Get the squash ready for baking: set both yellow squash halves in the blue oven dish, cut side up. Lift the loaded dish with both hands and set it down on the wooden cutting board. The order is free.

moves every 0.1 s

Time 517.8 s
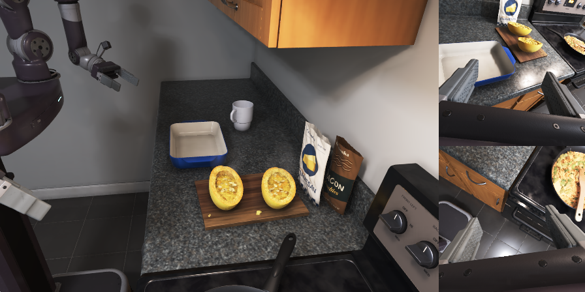C530 R424591352552581526572475435094e379486372 L421591517584537460461489408094e367502532

R500499501 L500500501
R500501501 L500501501
R500505501e500506500 L499505500e500505500
R499510500e500511501 L499510500e499511499
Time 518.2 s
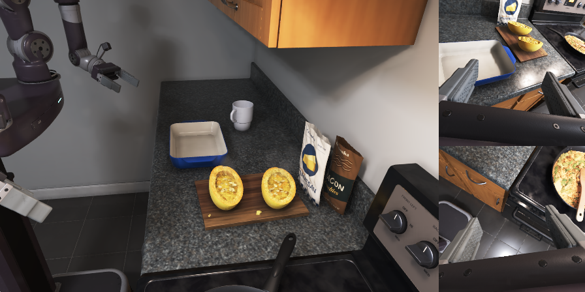C530 R424593352552581526572475435094e379487371 L421593517584537460461489408094e367503533

R499515500e499516501 L500515501e499516499
R500519501e500520500 L500520501e500520500
R500523501e501523498 L500524501e501524502
R500525501e501524496 L500526501e502526503
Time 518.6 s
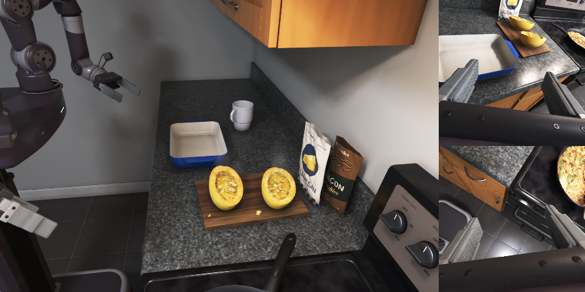C530 R424603352552581526572475435094e379496371 L421603517584537460461489408094e367512533

R500523500e501522498 L500523500e501523502
R500520500e500520500 L500520500e500520500
R499519501e500520501 L499519501e500520500
R499520501e500520501 L499520501e499520500
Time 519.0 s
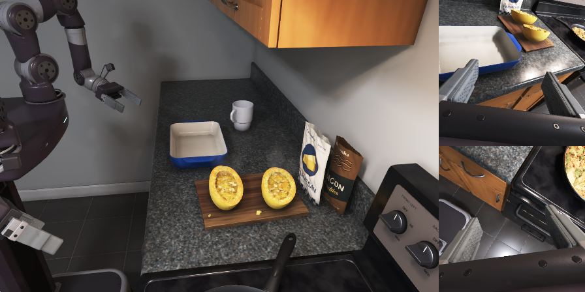C530 R424612352552581526572475435094e379506370 L421613517584537460461489408094e368522534

R500520500e500521500 L499520500e500521499
R500520500e500521500 L500521500e500521500
R500520501e500521500 L500521501e500521500
R499520501e500521500 L500521501e500521500
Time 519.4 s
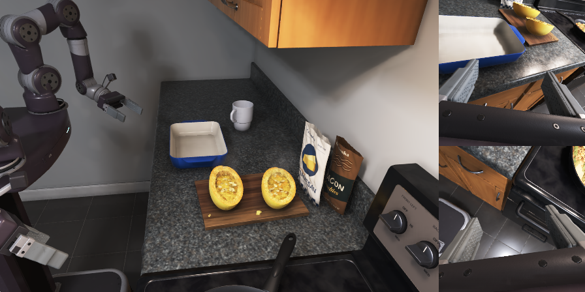C530 R424622352552581526572475435094e379515370 L421622517584537460461489408094e368532534

R499520501e500521500 L500520501e500520500
R500519501e500520500 L499519500e500520500
R500519500e500520500 L499519500e500519500
R500519500e500520500 L500519501e500520500
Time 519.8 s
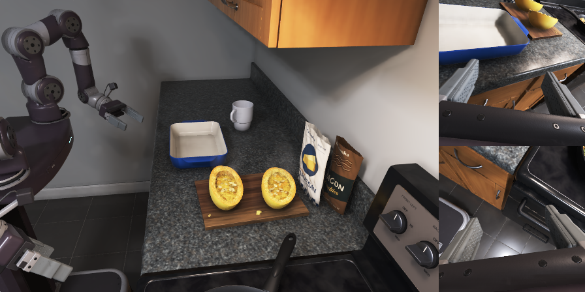C530 R424631352552581526572475435094e379524370 L421631517584537460461489408094e368541534

R500519501e500520500 L500519501e500520500
R499519501e500520500 L500519500e500520500
R499519500e499520501 L500519500e500520499
R500517500e499519503 L499518501e499518498
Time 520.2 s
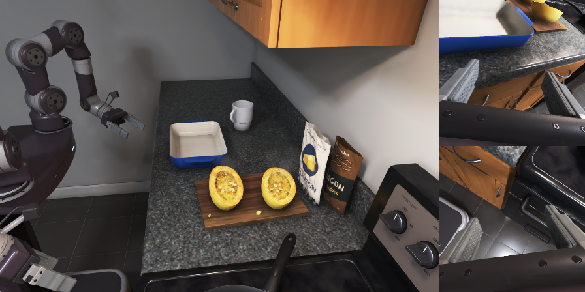C530 R424640352552581526572475435094e379533370 L421640517584537460461489408094e368550533

R500513501e498517505 L499514501e497515496
R500508501e499511503 L500509500e498510497
Re500505500 L500504500
hold
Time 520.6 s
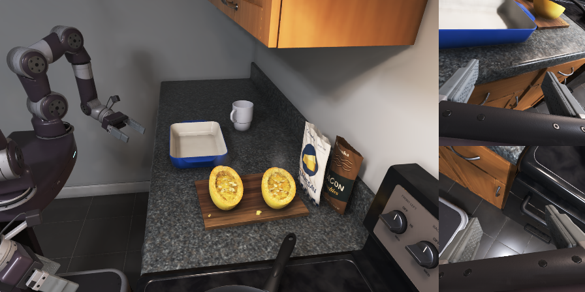C530 R424643352552581526572475435094e379538372 L421643517584537460461489408094e367554532

hold
L509493492501503500496
L520486481502506500489
Re500500501 L528482472503510499500e515485478
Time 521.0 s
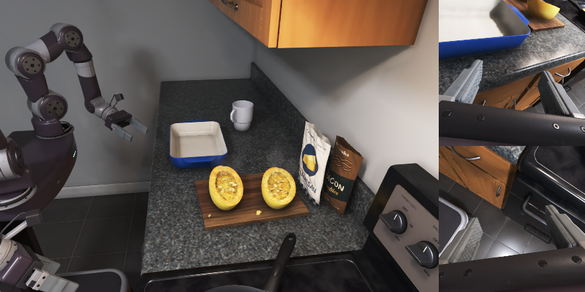C530 R424643352552581526572475435094e379538372 L427639511581538456456492411083e369551528

L533480467504513499494e517485479
R500500500e501499499 L536483464504515499500e518488480
Re499501501 L537486463504516499493
L537490463505517499500
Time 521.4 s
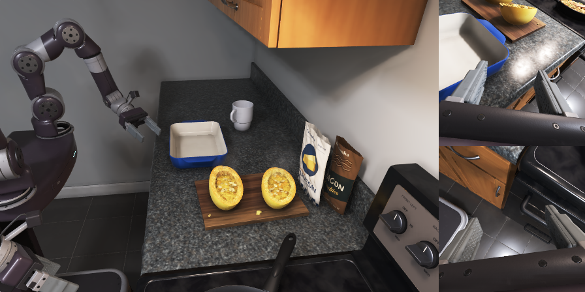C530 R424643352552581526572475435094e379538372 L443633495570541441436498423070e377546519

L536493463506518498494
L535496464505518498500
L535498464505518499494
L534499465506518499500
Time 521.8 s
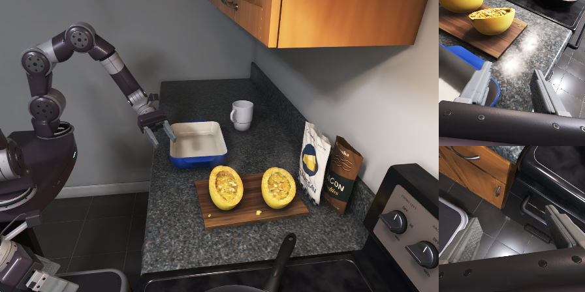C530 R424643352552581526572475435094e379538372 L459632479552546428418505444058e389549514

L534500466506518498493
L534500465505518499500
L535499465505517499495
L536499465505517498500
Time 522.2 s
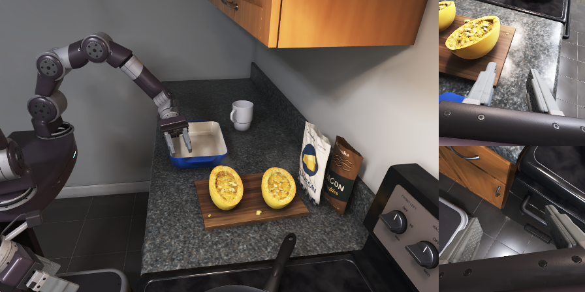C530 R424643352552581526572475435094e379538372 L476632464532552421406510469046e403556508

L536499465505516498500
L536499465505515499500
L536499466504513499500
L531499471503510499500
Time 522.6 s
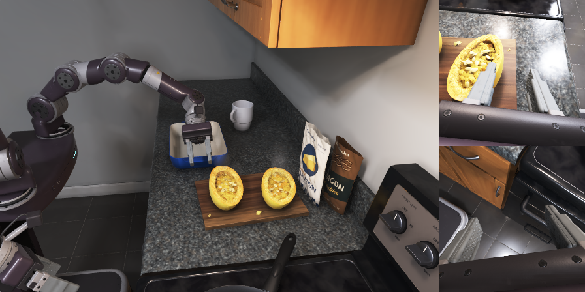C530 R424643352552581526572475435094e379538372 L492632448514558419401511491046e419571500

L523499478502507499500
L512499488501504499500
hold
hold
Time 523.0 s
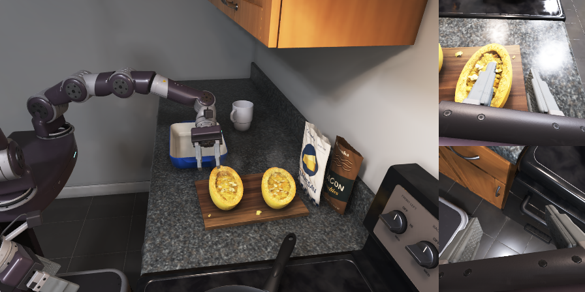C530 R424643352552581526572475435094e379538372 L497632444509559420401512497046e425582497

L499499501
L500501499
L502508491500499499500
R499499501 L504516484
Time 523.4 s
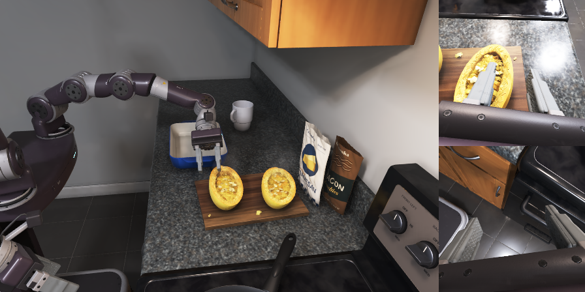C530 R424643352552581526572475435094e379538372 L498634441511559420401513496046e425583496

L504521485500499500500
L503522490
L502519495
L501513499
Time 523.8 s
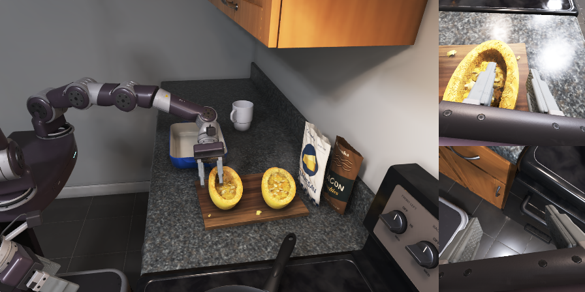C530 R424643352552581526572475435094e379538372 L500643437511559420401512496046e427592493

L500506501
hold
hold
L498499501500500500460
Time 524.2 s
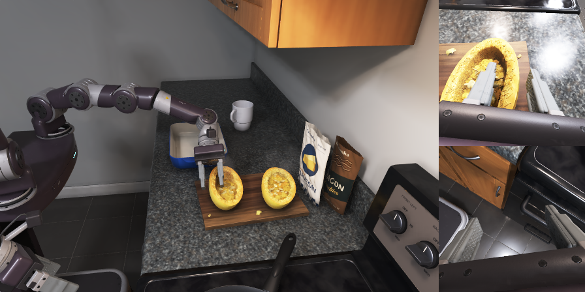C530 R424643352552581526572475435094e379538372 L500644437511559420401513495046e427594493

L498499501500500500460
L499499501500500500465
hold
hold
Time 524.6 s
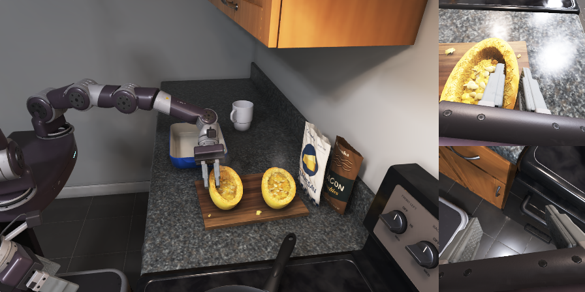C530 R424643352552581526572475435094e379538372 L500644437511559420401512496024e427594493

hold
hold
hold
L498498502
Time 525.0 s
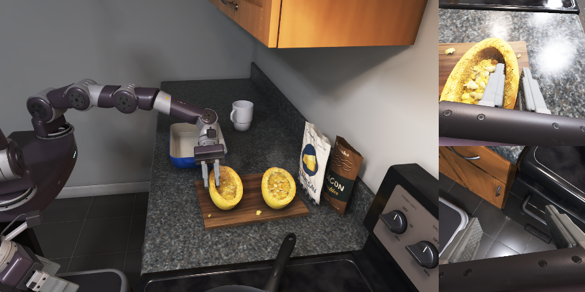C530 R424643352552581526572475435094e379538372 L500644437511559420401512496024e427594493

hold
L499498502
L499498502
hold
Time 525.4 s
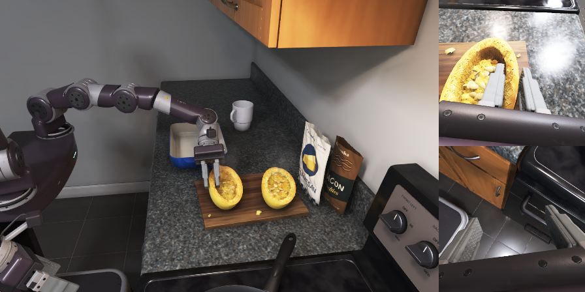C530 R424643352552581526572476435094e379538372 L500644437511559420401512496024e427593493

L499496502
L499488502
L499477502500499499500
L499464503500496499500
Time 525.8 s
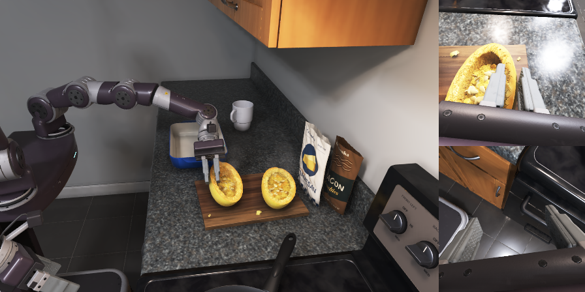C530 R424643352552581526572476435094e379538372 L500639437512559420401512494022e427590493

L498455508499492499500
L496460521500488499500
L494471534500485499500
L494483540500483499500
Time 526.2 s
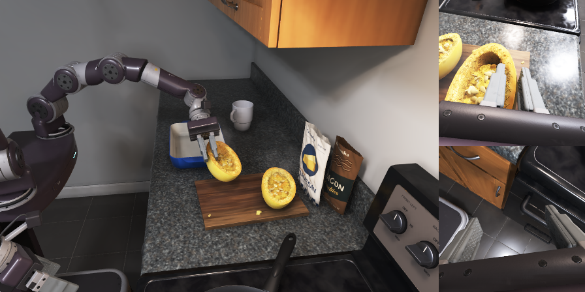C530 R424643352552581526572476435094e379538372 L498624448528558424404512474021e419570497

L494491540500482499500
L494496539500483500500
L494497537501483500500
L494498536501483500500
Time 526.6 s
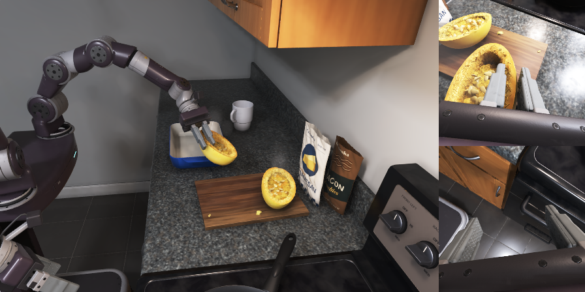C530 R424643352552581526572476435094e379538372 L496623462545559433413512452021e408558503

L494498536500483499500
L494498536500482499500
L494498537501482500500
L494498535500483500500
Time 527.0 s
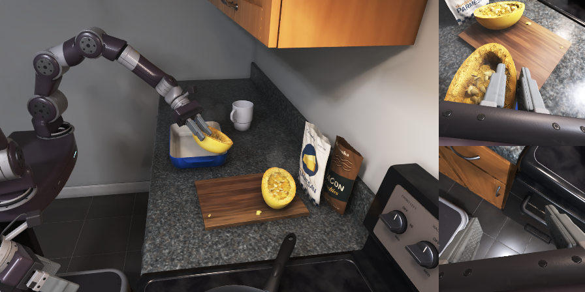C530 R424643352552581526572476435094e379538372 L493623480563559450432512428021e400551506

L494498536500483499500
L494498536501482499500
L494498537501482500500
L493498538500483500500
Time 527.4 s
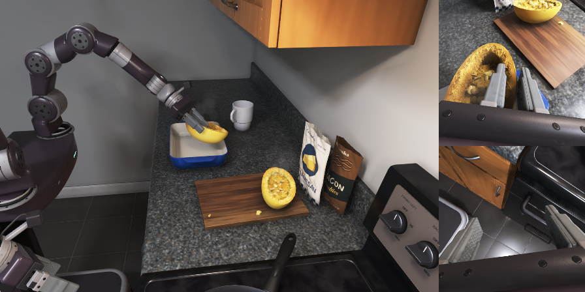C530 R424643352552581526572476435094e379538372 L491623494573559466451512414021e393549508

L493498539500483499500
L492498540501482499500
L491498542501482500500
L491500545500482500500
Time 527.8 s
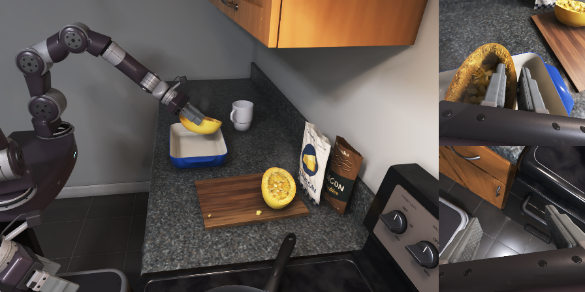C530 R424643352552581526572476435094e379538372 L486624513580559489478512403021e386548510

L491502545500483499500
L492507537501486499500
L494511527501490500500
L497507514501495500500
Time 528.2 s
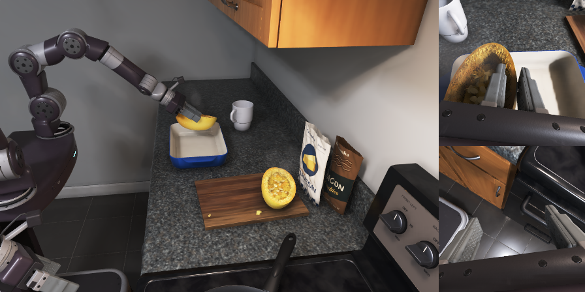C530 R424643352552581526572475435094e379538372 L483628528581559504496512401021e382553512

L499501505
hold
L499497500
hold
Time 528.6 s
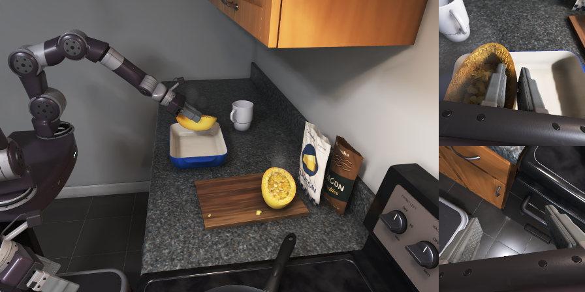C530 R424643352552581526572475435094e379538372 L484629528581559505497512401021e382554512

hold
hold
L498497500
hold
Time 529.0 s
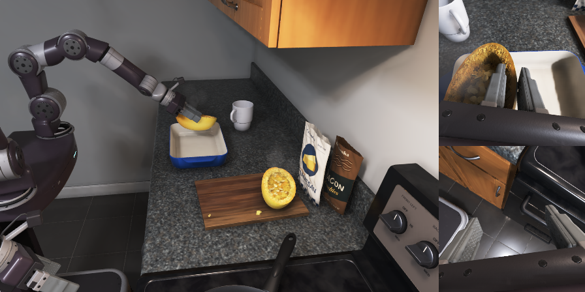C530 R424643352552581526572475435094e379538372 L484628528581559504497512401021e382554512

hold
hold
Re501500500 L497509501501499500500e501508500
L496521501
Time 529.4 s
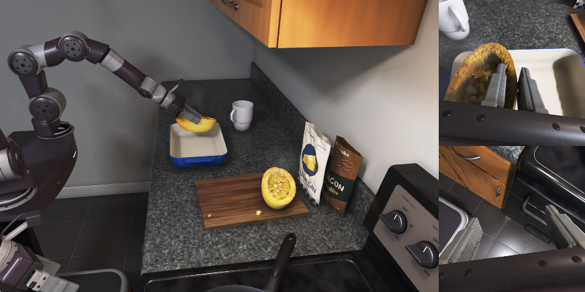C530 R424643352552581526572475435094e379538372 L483632528580559505497512401021e382556512

L496527501
L496526501
L497521500
L498514500
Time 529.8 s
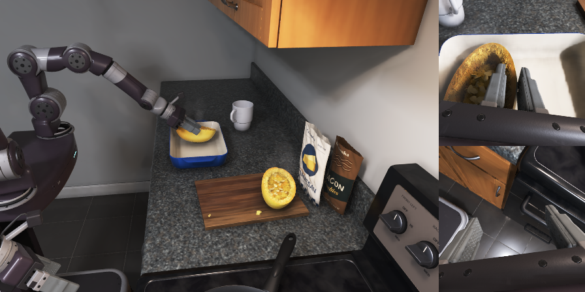C530 R424643352552581526572475435094e379538372 L483643528581559505497512401021e383565512

L498510501e502508501
L498508501500500500510e503504501
L498504502e502502501
L498501503e501500501
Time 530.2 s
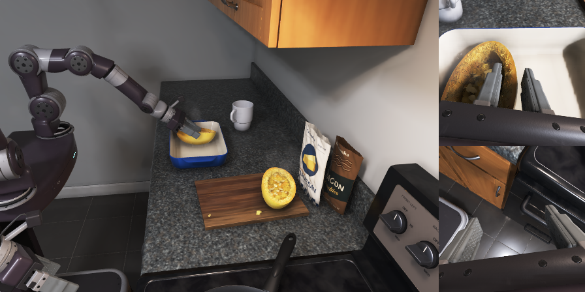C530 R424643352552581526572475435094e379538372 L483646528581559505497512401031e384568512

Le500500500
Le500500500
hold
hold
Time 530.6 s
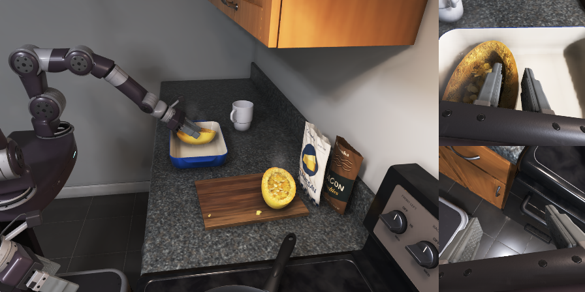C530 R424643352552581526572475435094e379538372 L482646528581559505497512401031e384568512

hold
hold
hold
L499500501
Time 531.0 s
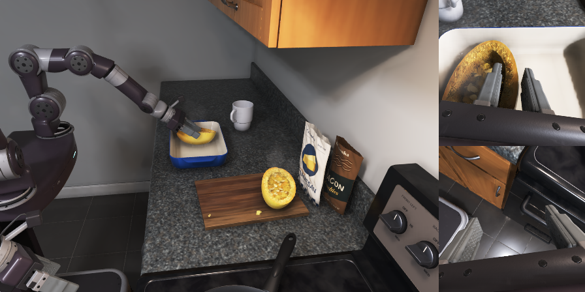C530 R424643352552581526572475435094e379538372 L482646528580559505497512401031e384568512

hold
hold
hold
R510494509500500499497 L499494500
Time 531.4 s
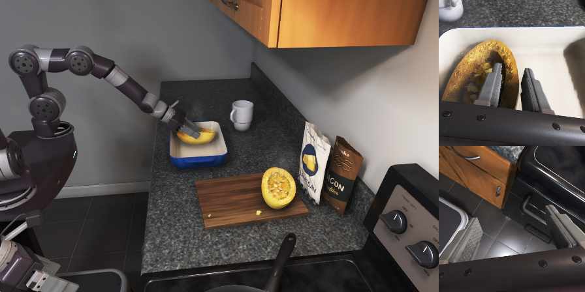C530 R424643352552581526572475435094e379538372 L482646528580559505497512401031e384568512

R521488519501499499492 L499487499
R529483526502499499500 L500484499
R535481531503499498495 L500483500
R539482533503498497500 L498481504499499500500
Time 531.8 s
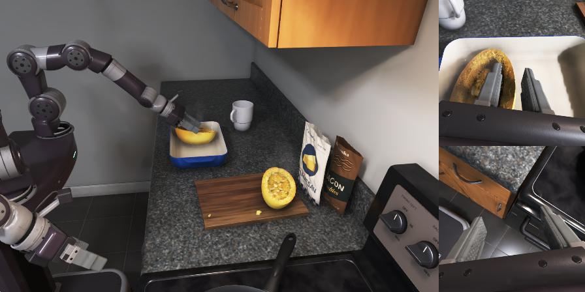C530 R436637363553580529572476435081e383535380 L482640528581559505497512401031e383563512

R540485534503498497495 L496480510497499499500
R540488534504498497500 L495485519494498499500
R540490535504498497495 L493491526492497500500
R541494536504498497500 L493495529491497500500
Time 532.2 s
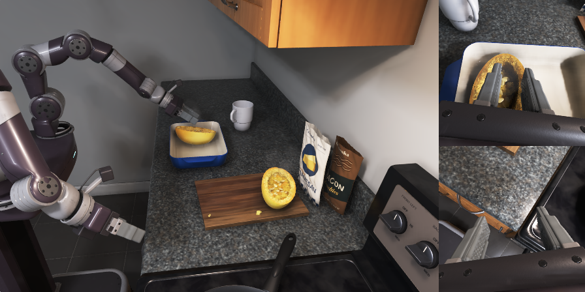C530 R457632380554576536574477436071e390535387 L480633536581559503501503400031e384555516

R541497536504497496495 L493497529490496499500
R541498535504497496500 L493497528490496499500
R541498535504498496496 L492497527490496499508
R541499535505498496500 L492498527490496499500
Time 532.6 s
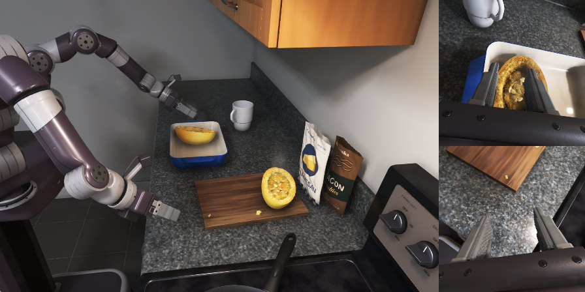C530 R475631396556571542575478438062e400538391 L477632549582557498507487401039e385552524

R541499535505498496495 L492498528491496499509
R541499535504498496500 L492498527492497499500
R541499534504498496495 L493497525493497499500
R541499534505498496500 L495497521494498500500
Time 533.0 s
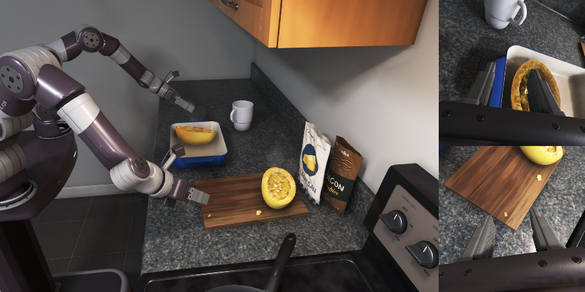C530 R494632411557566549577479439052e412544395 L474632560583556495512475404048e386552531

R542499534505498496495 L496498516496499500500
R542499535504498496500 L497498508
R541499534504498497500
R541499534504498497500 L499498500
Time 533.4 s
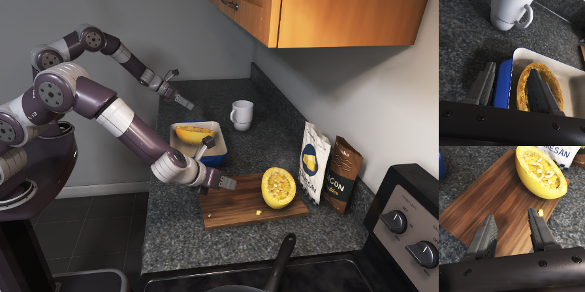C530 R512632427557561555578479441047e423554401 L473631563583556494512472405048e386553534

R541499534504499496500
R541499533503499496500
R540499532503499497500
R535499528
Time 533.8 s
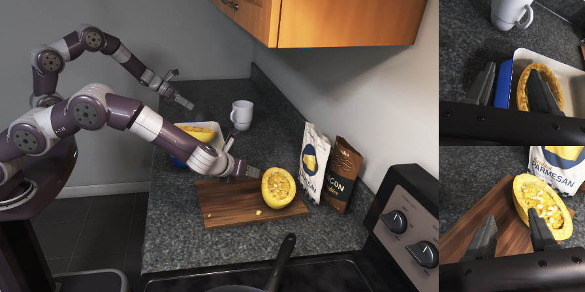C530 R528632440558557559579479442047e433567408 L473631563583556495512473405048e386553534

R527499522502500498500
R515499512 L498499499
hold
hold
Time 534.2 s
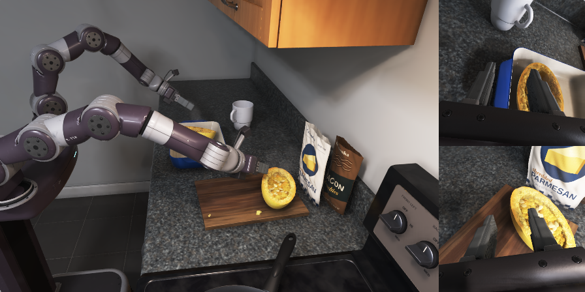C530 R536632446558555560579480442047e437575411 L473632563583556494512473405048e386553534

R499498499500500499500
hold
hold
L500499499
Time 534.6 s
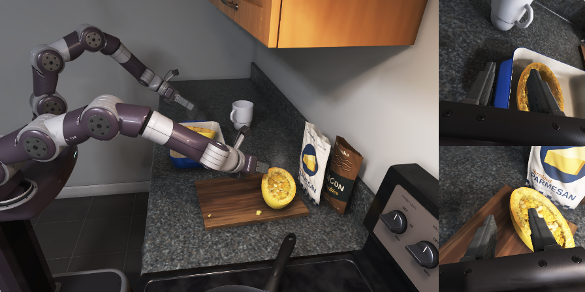C530 R536632446559555560579479442047e437575411 L473632563583556494512472405048e386553534

R498498499
hold
hold
R499499499 L499499499
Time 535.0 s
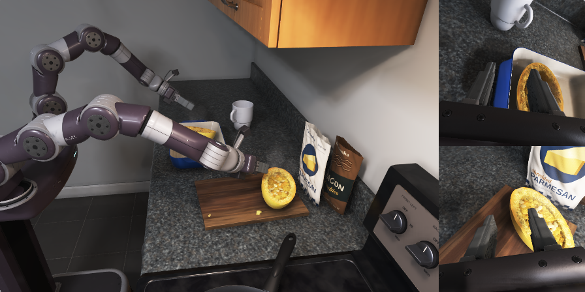C530 R536632446559555560579479442047e437575411 L474632563583556494512472405048e386553534

hold
R504503504
R513510511500501500500
R518518514500502500500
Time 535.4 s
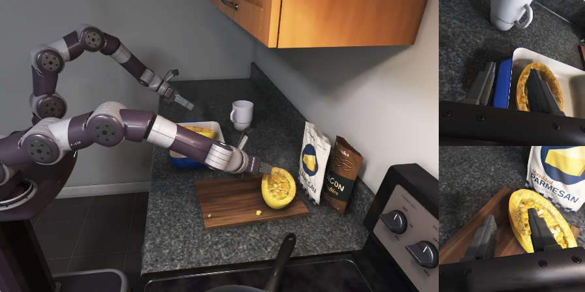C530 R540635449559555559578479442047e439580412 L473631563583556495512473405048e386553534

R517522512
R512521507
R506517502501501499500
R502511499
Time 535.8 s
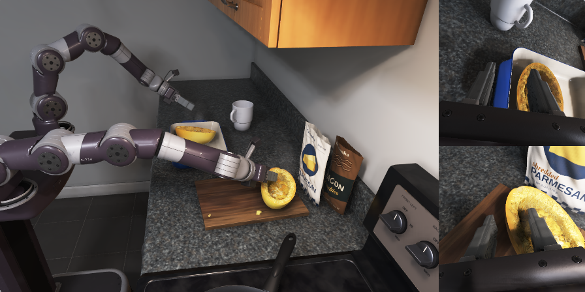C530 R545644452560555559578479440047e443595414 L474632563583556494512473405048e386553534

R500504498
hold
hold
R498499500500500500460
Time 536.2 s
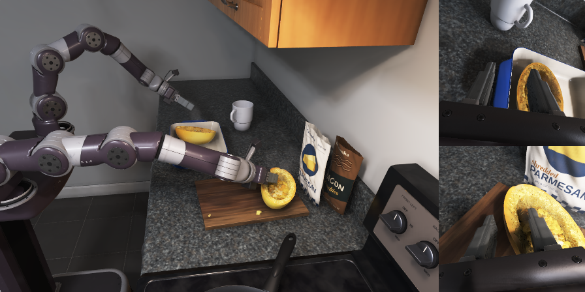C530 R545645452560554559577479440042e443597414 L474632563583556494512472405048e386553534

R498499500500500500460
R497500500500500500472
hold
hold
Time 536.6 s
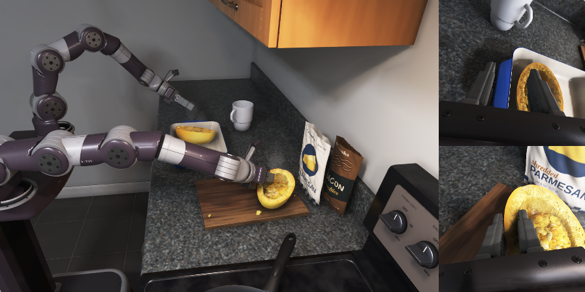C530 R545645452560554559577479440022e443597414 L474632563583556494512472405048e386553534

hold
hold
hold
hold
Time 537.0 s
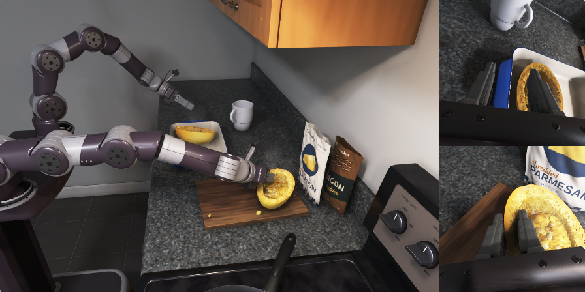C530 R545645452560554559577479440022e443597414 L474632563583556494512472405048e386553534

R498488499
R498476500
R497459503499502499500
R492452508499505498500
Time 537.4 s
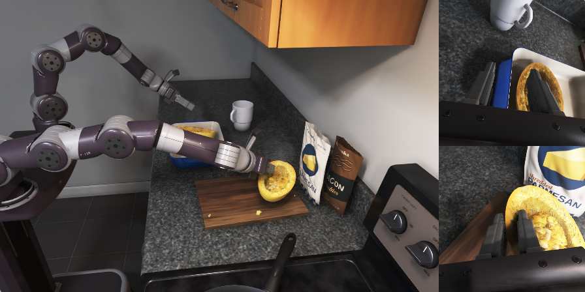C530 R544634453561555557576480438021e442590415 L474632563583556494512473405048e386553534

R481457519499508498500
R471471530499510499500
R466484537499511499500
R465492538500511499500
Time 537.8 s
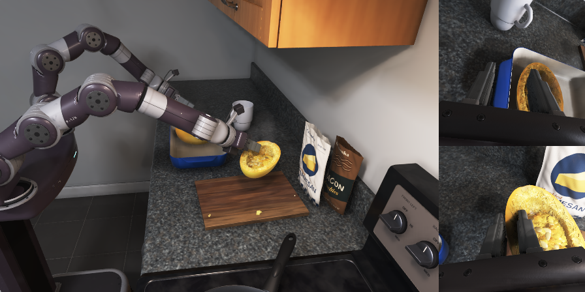C530 R532624467570554547565479427020e431566424 L473632563583556494512472405048e386553534

R470497531500510499500
R475498524499509500500
R478498521499508500500
R479498521499507499500
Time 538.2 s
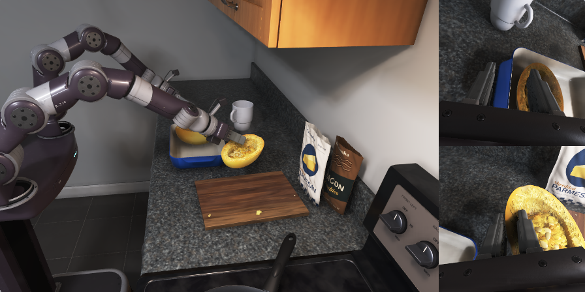C530 R522624478576555536554479418020e422560433 L474632563583556494512472405048e386553534

R478498521499507500500
R478498520499507500500
R479499520499508499500
R475499526500510499500
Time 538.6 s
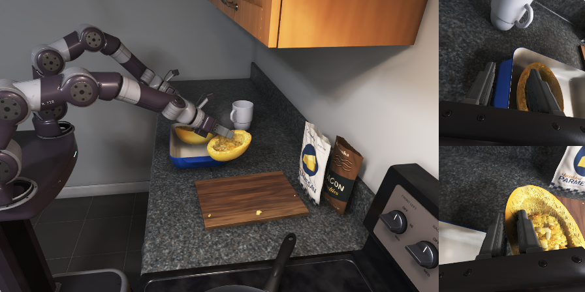C530 R514624486579555528545479413020e412566439 L474632563583556494512472405048e386553534

R468498533500512499500
R465497537499513499500
R465497538499512499500
R465499537500511499500
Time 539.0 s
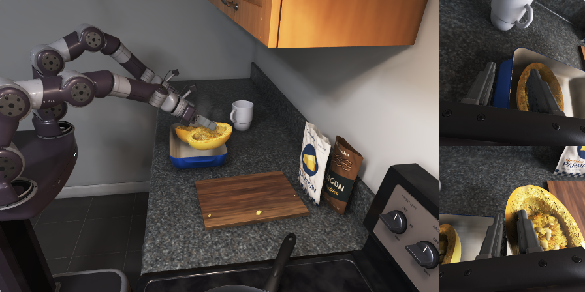C530 R498624504583555510525479406020e404571450 L473632563583556494512472405048e386553534

R466502536500510499500
R473508529500507499500
R481513520499505499500
R490509509
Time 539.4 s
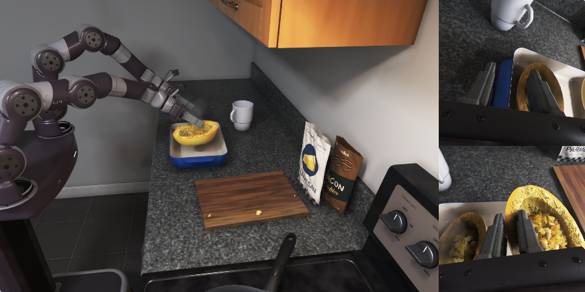C530 R487629516584555501515479403020e400577461 L474632563583556494512472405048e386553534

hold
R499497498500500500500
hold
hold
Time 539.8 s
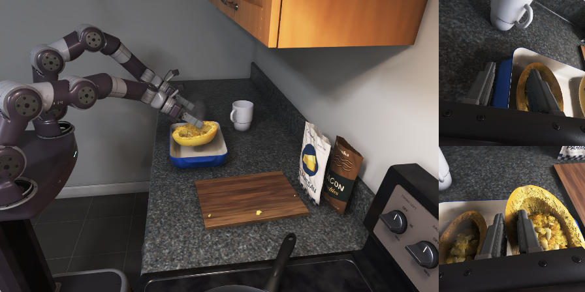C530 R488629516584555501515480403020e399578461 L474632563583556494512472405048e386553534

R498498499
hold
R499500499498500500500
R499512499
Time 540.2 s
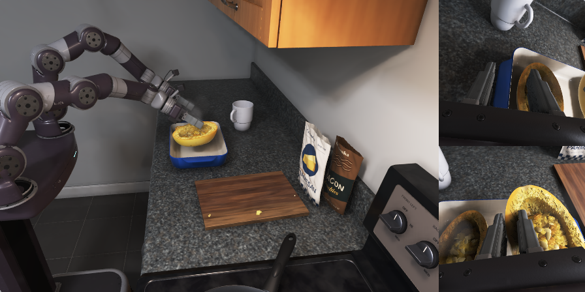C530 R488630516584555501515479403020e400578462 L474632563583556494512472405048e386553534

R499526499
R499530499
R498527498
R497520498
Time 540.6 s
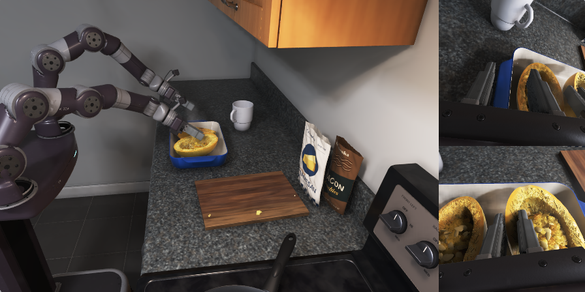C530 R488644516584555501515479403020e401586464 L474632563583556494512472405048e386553534

R498514498500500500511
R498506497
R498501496
hold
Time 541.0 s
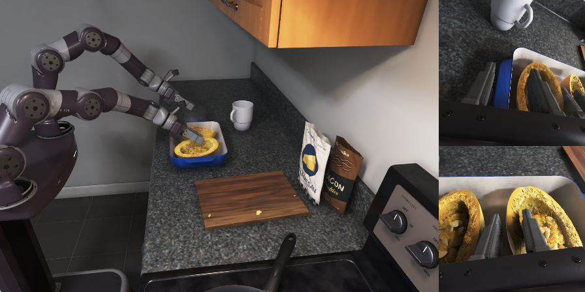C530 R488646516584555501515479403031e401588464 L473632563583556494512472405048e386553534

hold
hold
hold
hold
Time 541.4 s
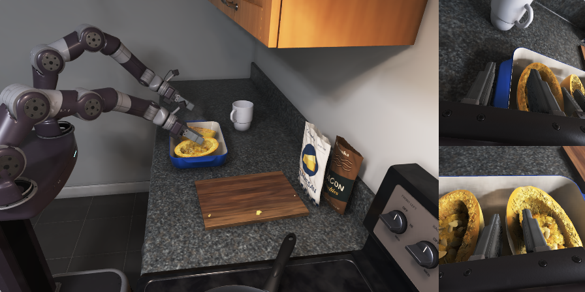C530 R488646516584555501515479403031e401588464 L474632563583556494512472405048e386553534

hold
hold
R499499498
hold
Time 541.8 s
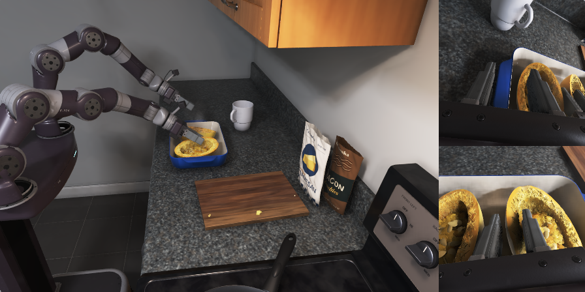C530 R488646515584555501515478403031e401588464 L474632563583556494512472405048e386553534

hold
hold
R498488501
R498478502
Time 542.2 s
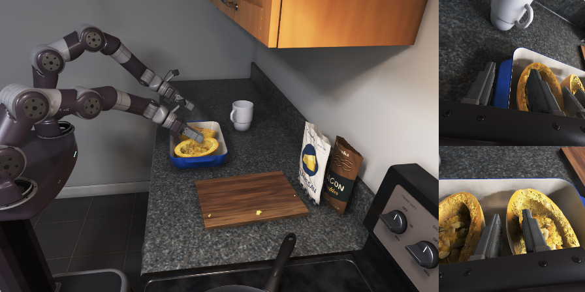C530 R487643516584555501515479403031e401587464 L474632563583556494512472405048e386553534

R498471497502500500500
R498470488505500501500
R498477472509500503500
R497488459513501505500 L499498498500499500500
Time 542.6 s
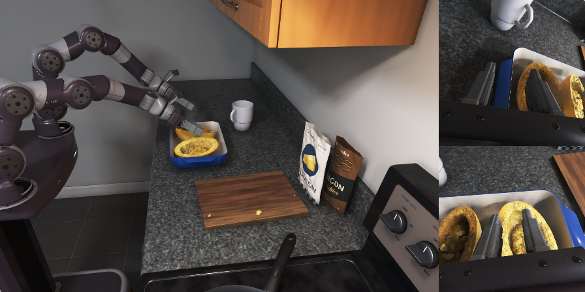C530 R487633508582557507516489402031e399576457 L474632563583556494512472405048e386553534

R496495455516501505500
R496497456516501506511
R496498456516501506500
R497499457515501506505
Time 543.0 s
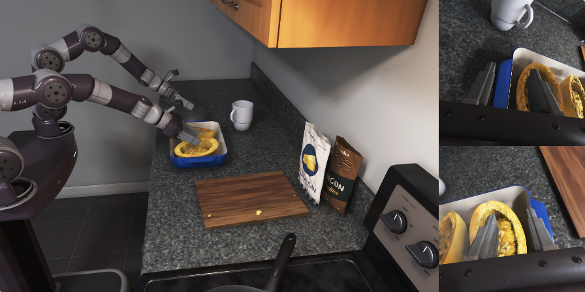C530 R485632489577560521515515402048e394567439 L473632563583556495513472405048e386553534

R497499461512501505500
R497499469509500503500
R498499482
R499499493501501501500
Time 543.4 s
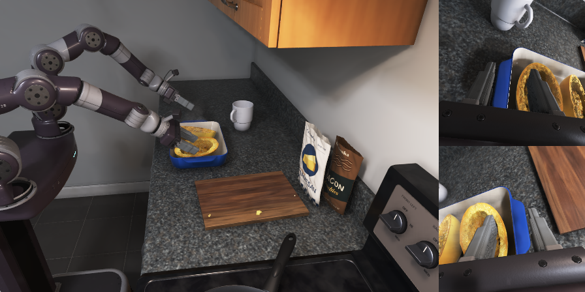C530 R485631479575560527514526404048e390565429 L473631563583556495513472405048e386553534

hold
hold
hold
hold
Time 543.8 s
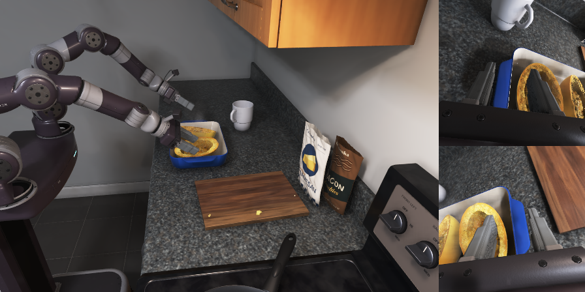C530 R485631479575561527513526404048e390565429 L474632563583556495513472405048e386553534

R507509501e510504505 L506509498
R514519504 L513520498
R518525506 L517527499
R518526507 L516529498500499499500
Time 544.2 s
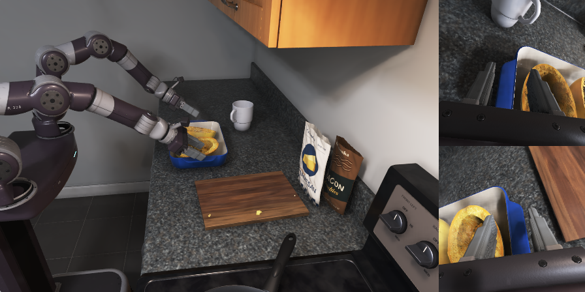C530 R491640481575561526513525404048e396570432 L480641563583556495513472405048e391559536

R512525506 L511527496
R505523505501499499500 L506523494
R500518504 L502517494
R499512502 L500512495
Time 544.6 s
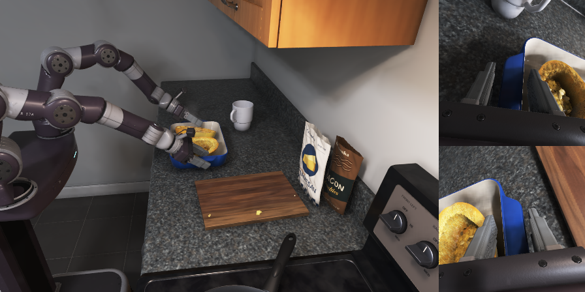C530 R494650483575560527514526404047e400580435 L483651561583556495513472405048e396567537

R499506501 L499506497
hold
hold
R499502500499500500460 L499503499500499500460
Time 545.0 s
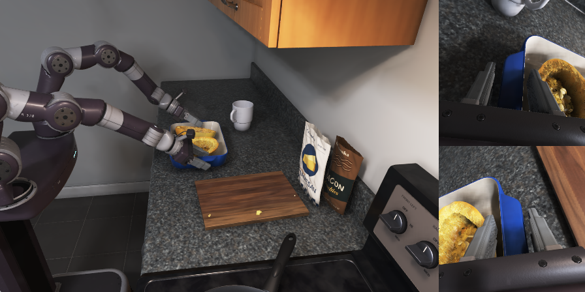C530 R494650483575560527514526404047e400582435 L483651561582557495513472405048e397568537

R499501500499500500460 L499502499500499499460
R499500500500500500460 L500502498501500499460
R499499501500500500490 L499502499
R499499501500499500490
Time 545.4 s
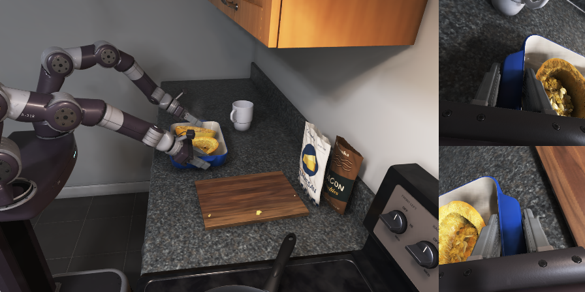C530 R494651483575560527513526404035e400582435 L483651561582557495513472405035e397568537

R499499501500500500490
L499502499500499498500
hold
hold
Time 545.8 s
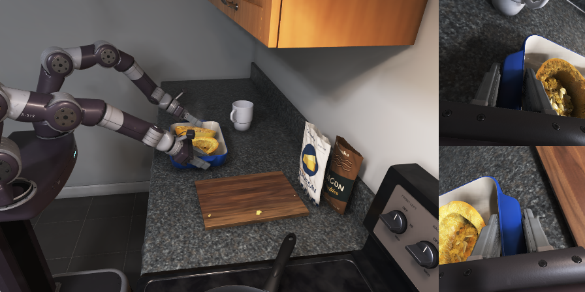C530 R494651483575560527514526404035e400582435 L482651561582557495513472405035e397568537

L500502499
hold
hold
R499493501 L501496499
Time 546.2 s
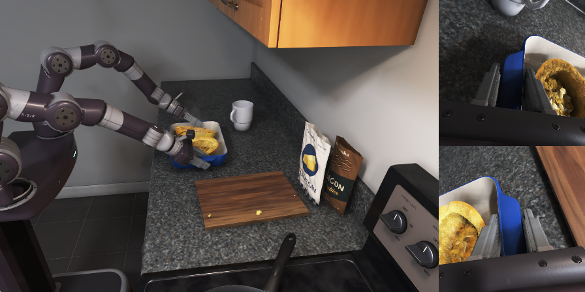C530 R494651483575560527514526404035e400582435 L482651561582556495514472405035e396568537

R499485501501500499500e499487500 L501488499501500497500e499500499
R500474501501500497500e500490500 L501478498e495489496
R501464497 L502467495501500497500
R504464485 L506465483
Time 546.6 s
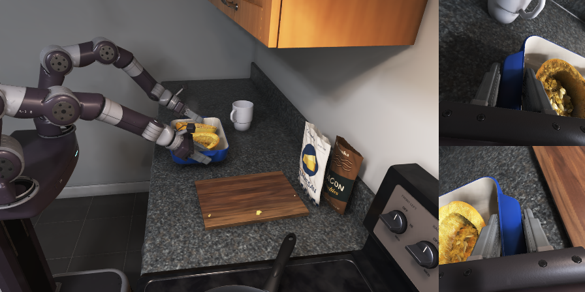C530 R495645483576559526514525404035e398577434 L483646560583555495513471405035e395564535

R512468474 L515468471
R518474466 L522477463
R520482464501502500500 L522482462500501498500
R516488471 L517486468
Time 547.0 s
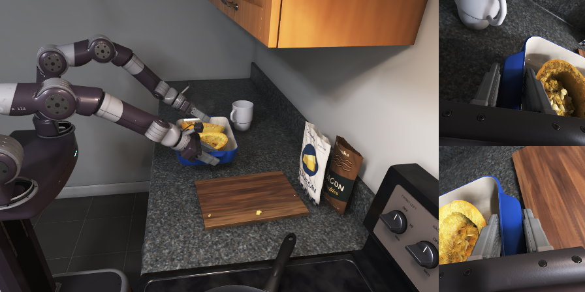C530 R502637469576559527515526404035e402570428 L492639547583555496513472405035e397560527

R511491477 L512489474500502498500
R508491481500502499500 L510490478
R508490481 L510489478
R509491481500502499500 L510490477
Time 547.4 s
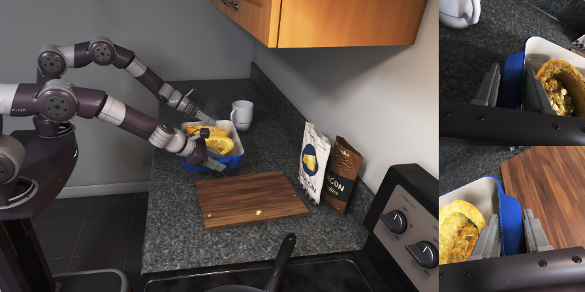C530 R508637459576558527514526404035e404570424 L498639537583555495512473405035e399561522

R509492480 L511490477500502498500
R509492481 L511490477
R510491480500502500500 L511489476
R513491473500503500500 L515490469
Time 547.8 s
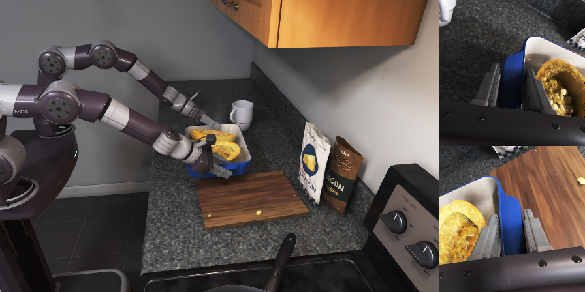C530 R513637449577559527513526404035e408570421 L504639528583555495512473404035e402563518

R518491465e519500489 L520489462500502498500
R520492462e520502487 L523490457
R520491461500503499500e520502487 L523489457499502498500
R520490462 L522488457499502498500
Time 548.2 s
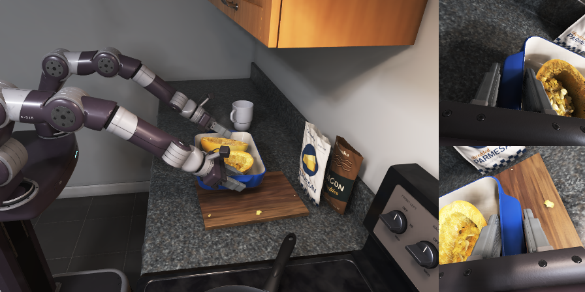C530 R523638432577558526512526404035e415571415 L515639511583555493510473404035e407568510

R519490462 L521488458499502498500
R519491462499503500500 L520489457499502498500
R519491463 L520489458
R518493465500503499500 L520490459500502498500
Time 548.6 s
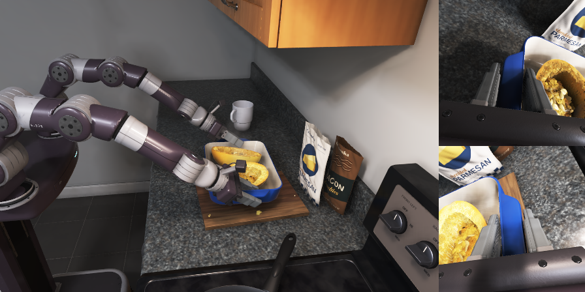C530 R533638415577559525511526404035e423573407 L525640494583555493510473404035e414574502

R517494468 L518491462
R512497476 L512495470499502498500
R507499485 L507497479
R502496494 L501495488
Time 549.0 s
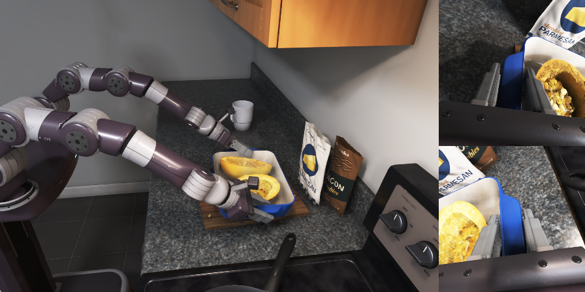C530 R539641405577558525510527404035e429579401 L532643484583556492509474404035e420580496

hold
hold
hold
R497497503499502500500 L497495497
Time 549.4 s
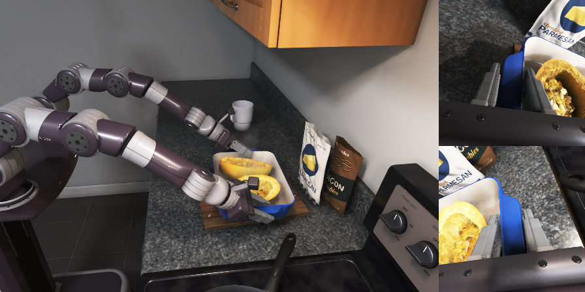C530 R538641405578558524510526404035e429579400 L532643484583555492509473404035e420580495

R498502503499502501500 L497503497
R498503503 L497504497499501499500
R498498503500501501500 L497499497
R496498504 L496498497500501500500
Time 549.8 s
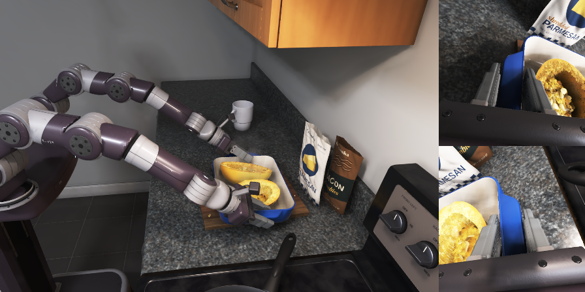C530 R539645404577560523509526404035e430581401 L532647484583555491508472404035e421585496

R496500504500501501500 L496501497
R497500504 L496502498
R497500504
hold
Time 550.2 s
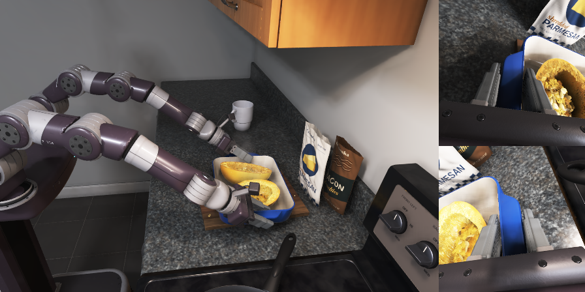C530 R539645404577560523509526404035e431582400 L532647484583556491508473404035e422584495

hold
L496500498
R499502504500501500513 L497502498500500500513
hold
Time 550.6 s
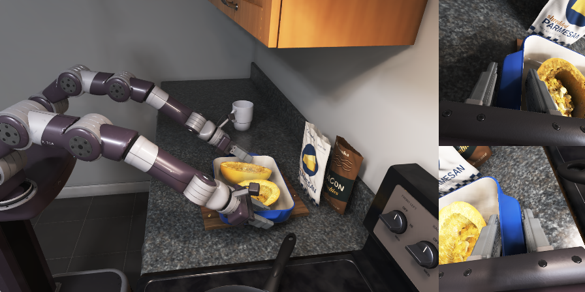C530 R538646405577560523509526404047e431582400 L532647483583556491508473404047e422585495

L498501499
R499499503
R499497502 L499500500
R499490500 L499492502
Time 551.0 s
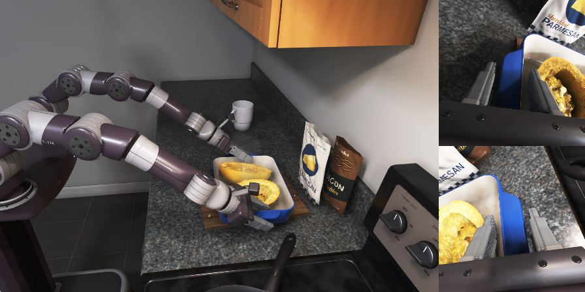C530 R538646405576560523508526404048e431582401 L531648483582556491508473404047e422584495

R499480497 L498483505500500500500
R494471494 L493471506
R487467493 L486468507
R480463493 L478464506
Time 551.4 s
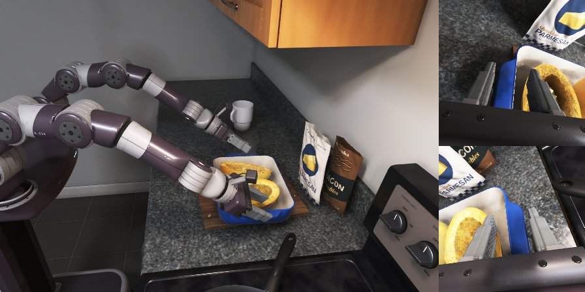C530 R535634402577560523508526404048e428573400 L528636486582556491508472404048e420573497

R476462493 L473463504
R474462493 L471464504
R474464494 L471466504
R478470495 L475471503
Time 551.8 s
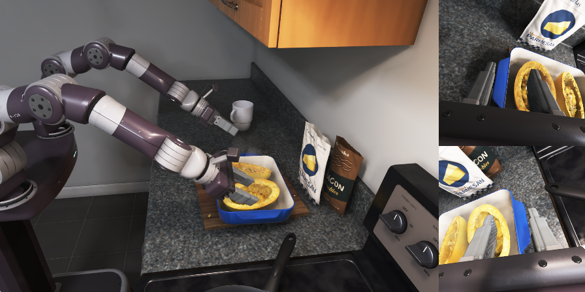C530 R525618399577560522508526404048e418559399 L517620487583555491508472404048e408558498

R483476496 L481479502
R490487498 L489489501
hold
R500499500
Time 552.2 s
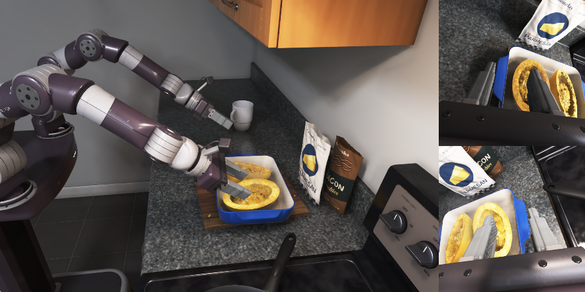C530 R521613398577560522508526404048e413554399 L513616487582556491508473404048e404552499

hold
hold
hold
R498498501 L497498501
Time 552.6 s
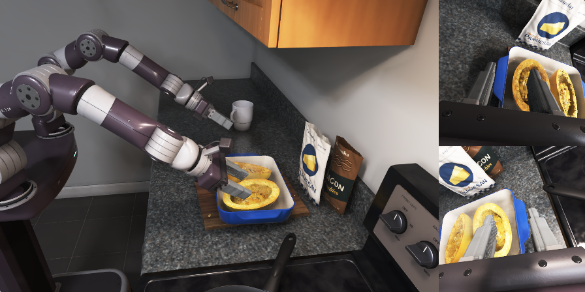C530 R521613398577560523508526404048e414554399 L513616487582556491508473404048e404552499

R498498502 L497498501
R498498502
L498499501
hold
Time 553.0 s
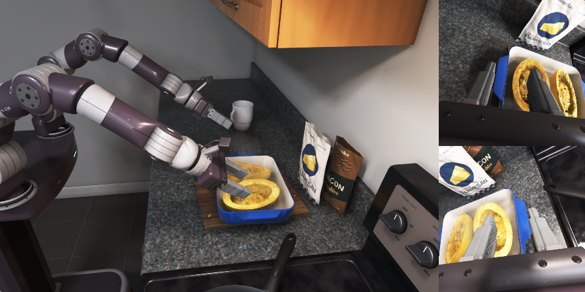C530 R521613398577560522508526404048e413554399 L512616488582556491508473404048e403551499

R499498501
hold
hold
hold
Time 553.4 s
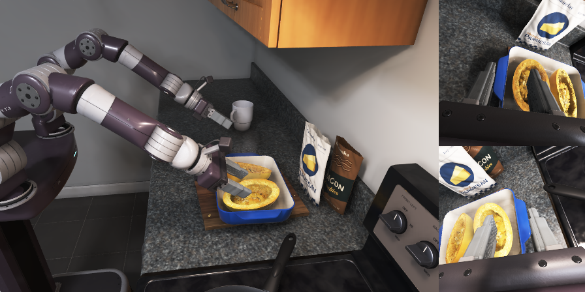C530 R521613399577560522508526404048e413554399 L513616488582556491508473404048e403551499

hold
hold
hold
hold
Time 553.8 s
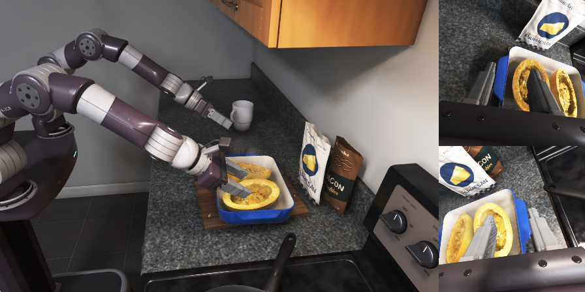C530 R521613398577560522508526404048e413554399 L513616488582556491508473404048e403551499

hold
hold
hold
hold
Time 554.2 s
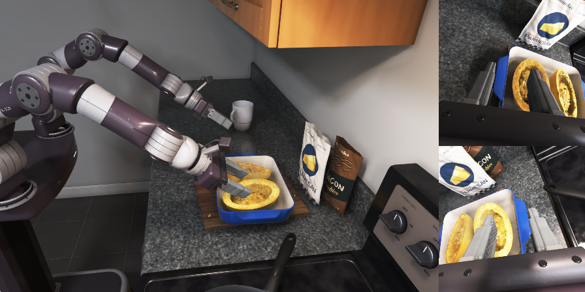C530 R521613398577560522508526404048e413554399 L513616488582556491508473404048e403551499

done
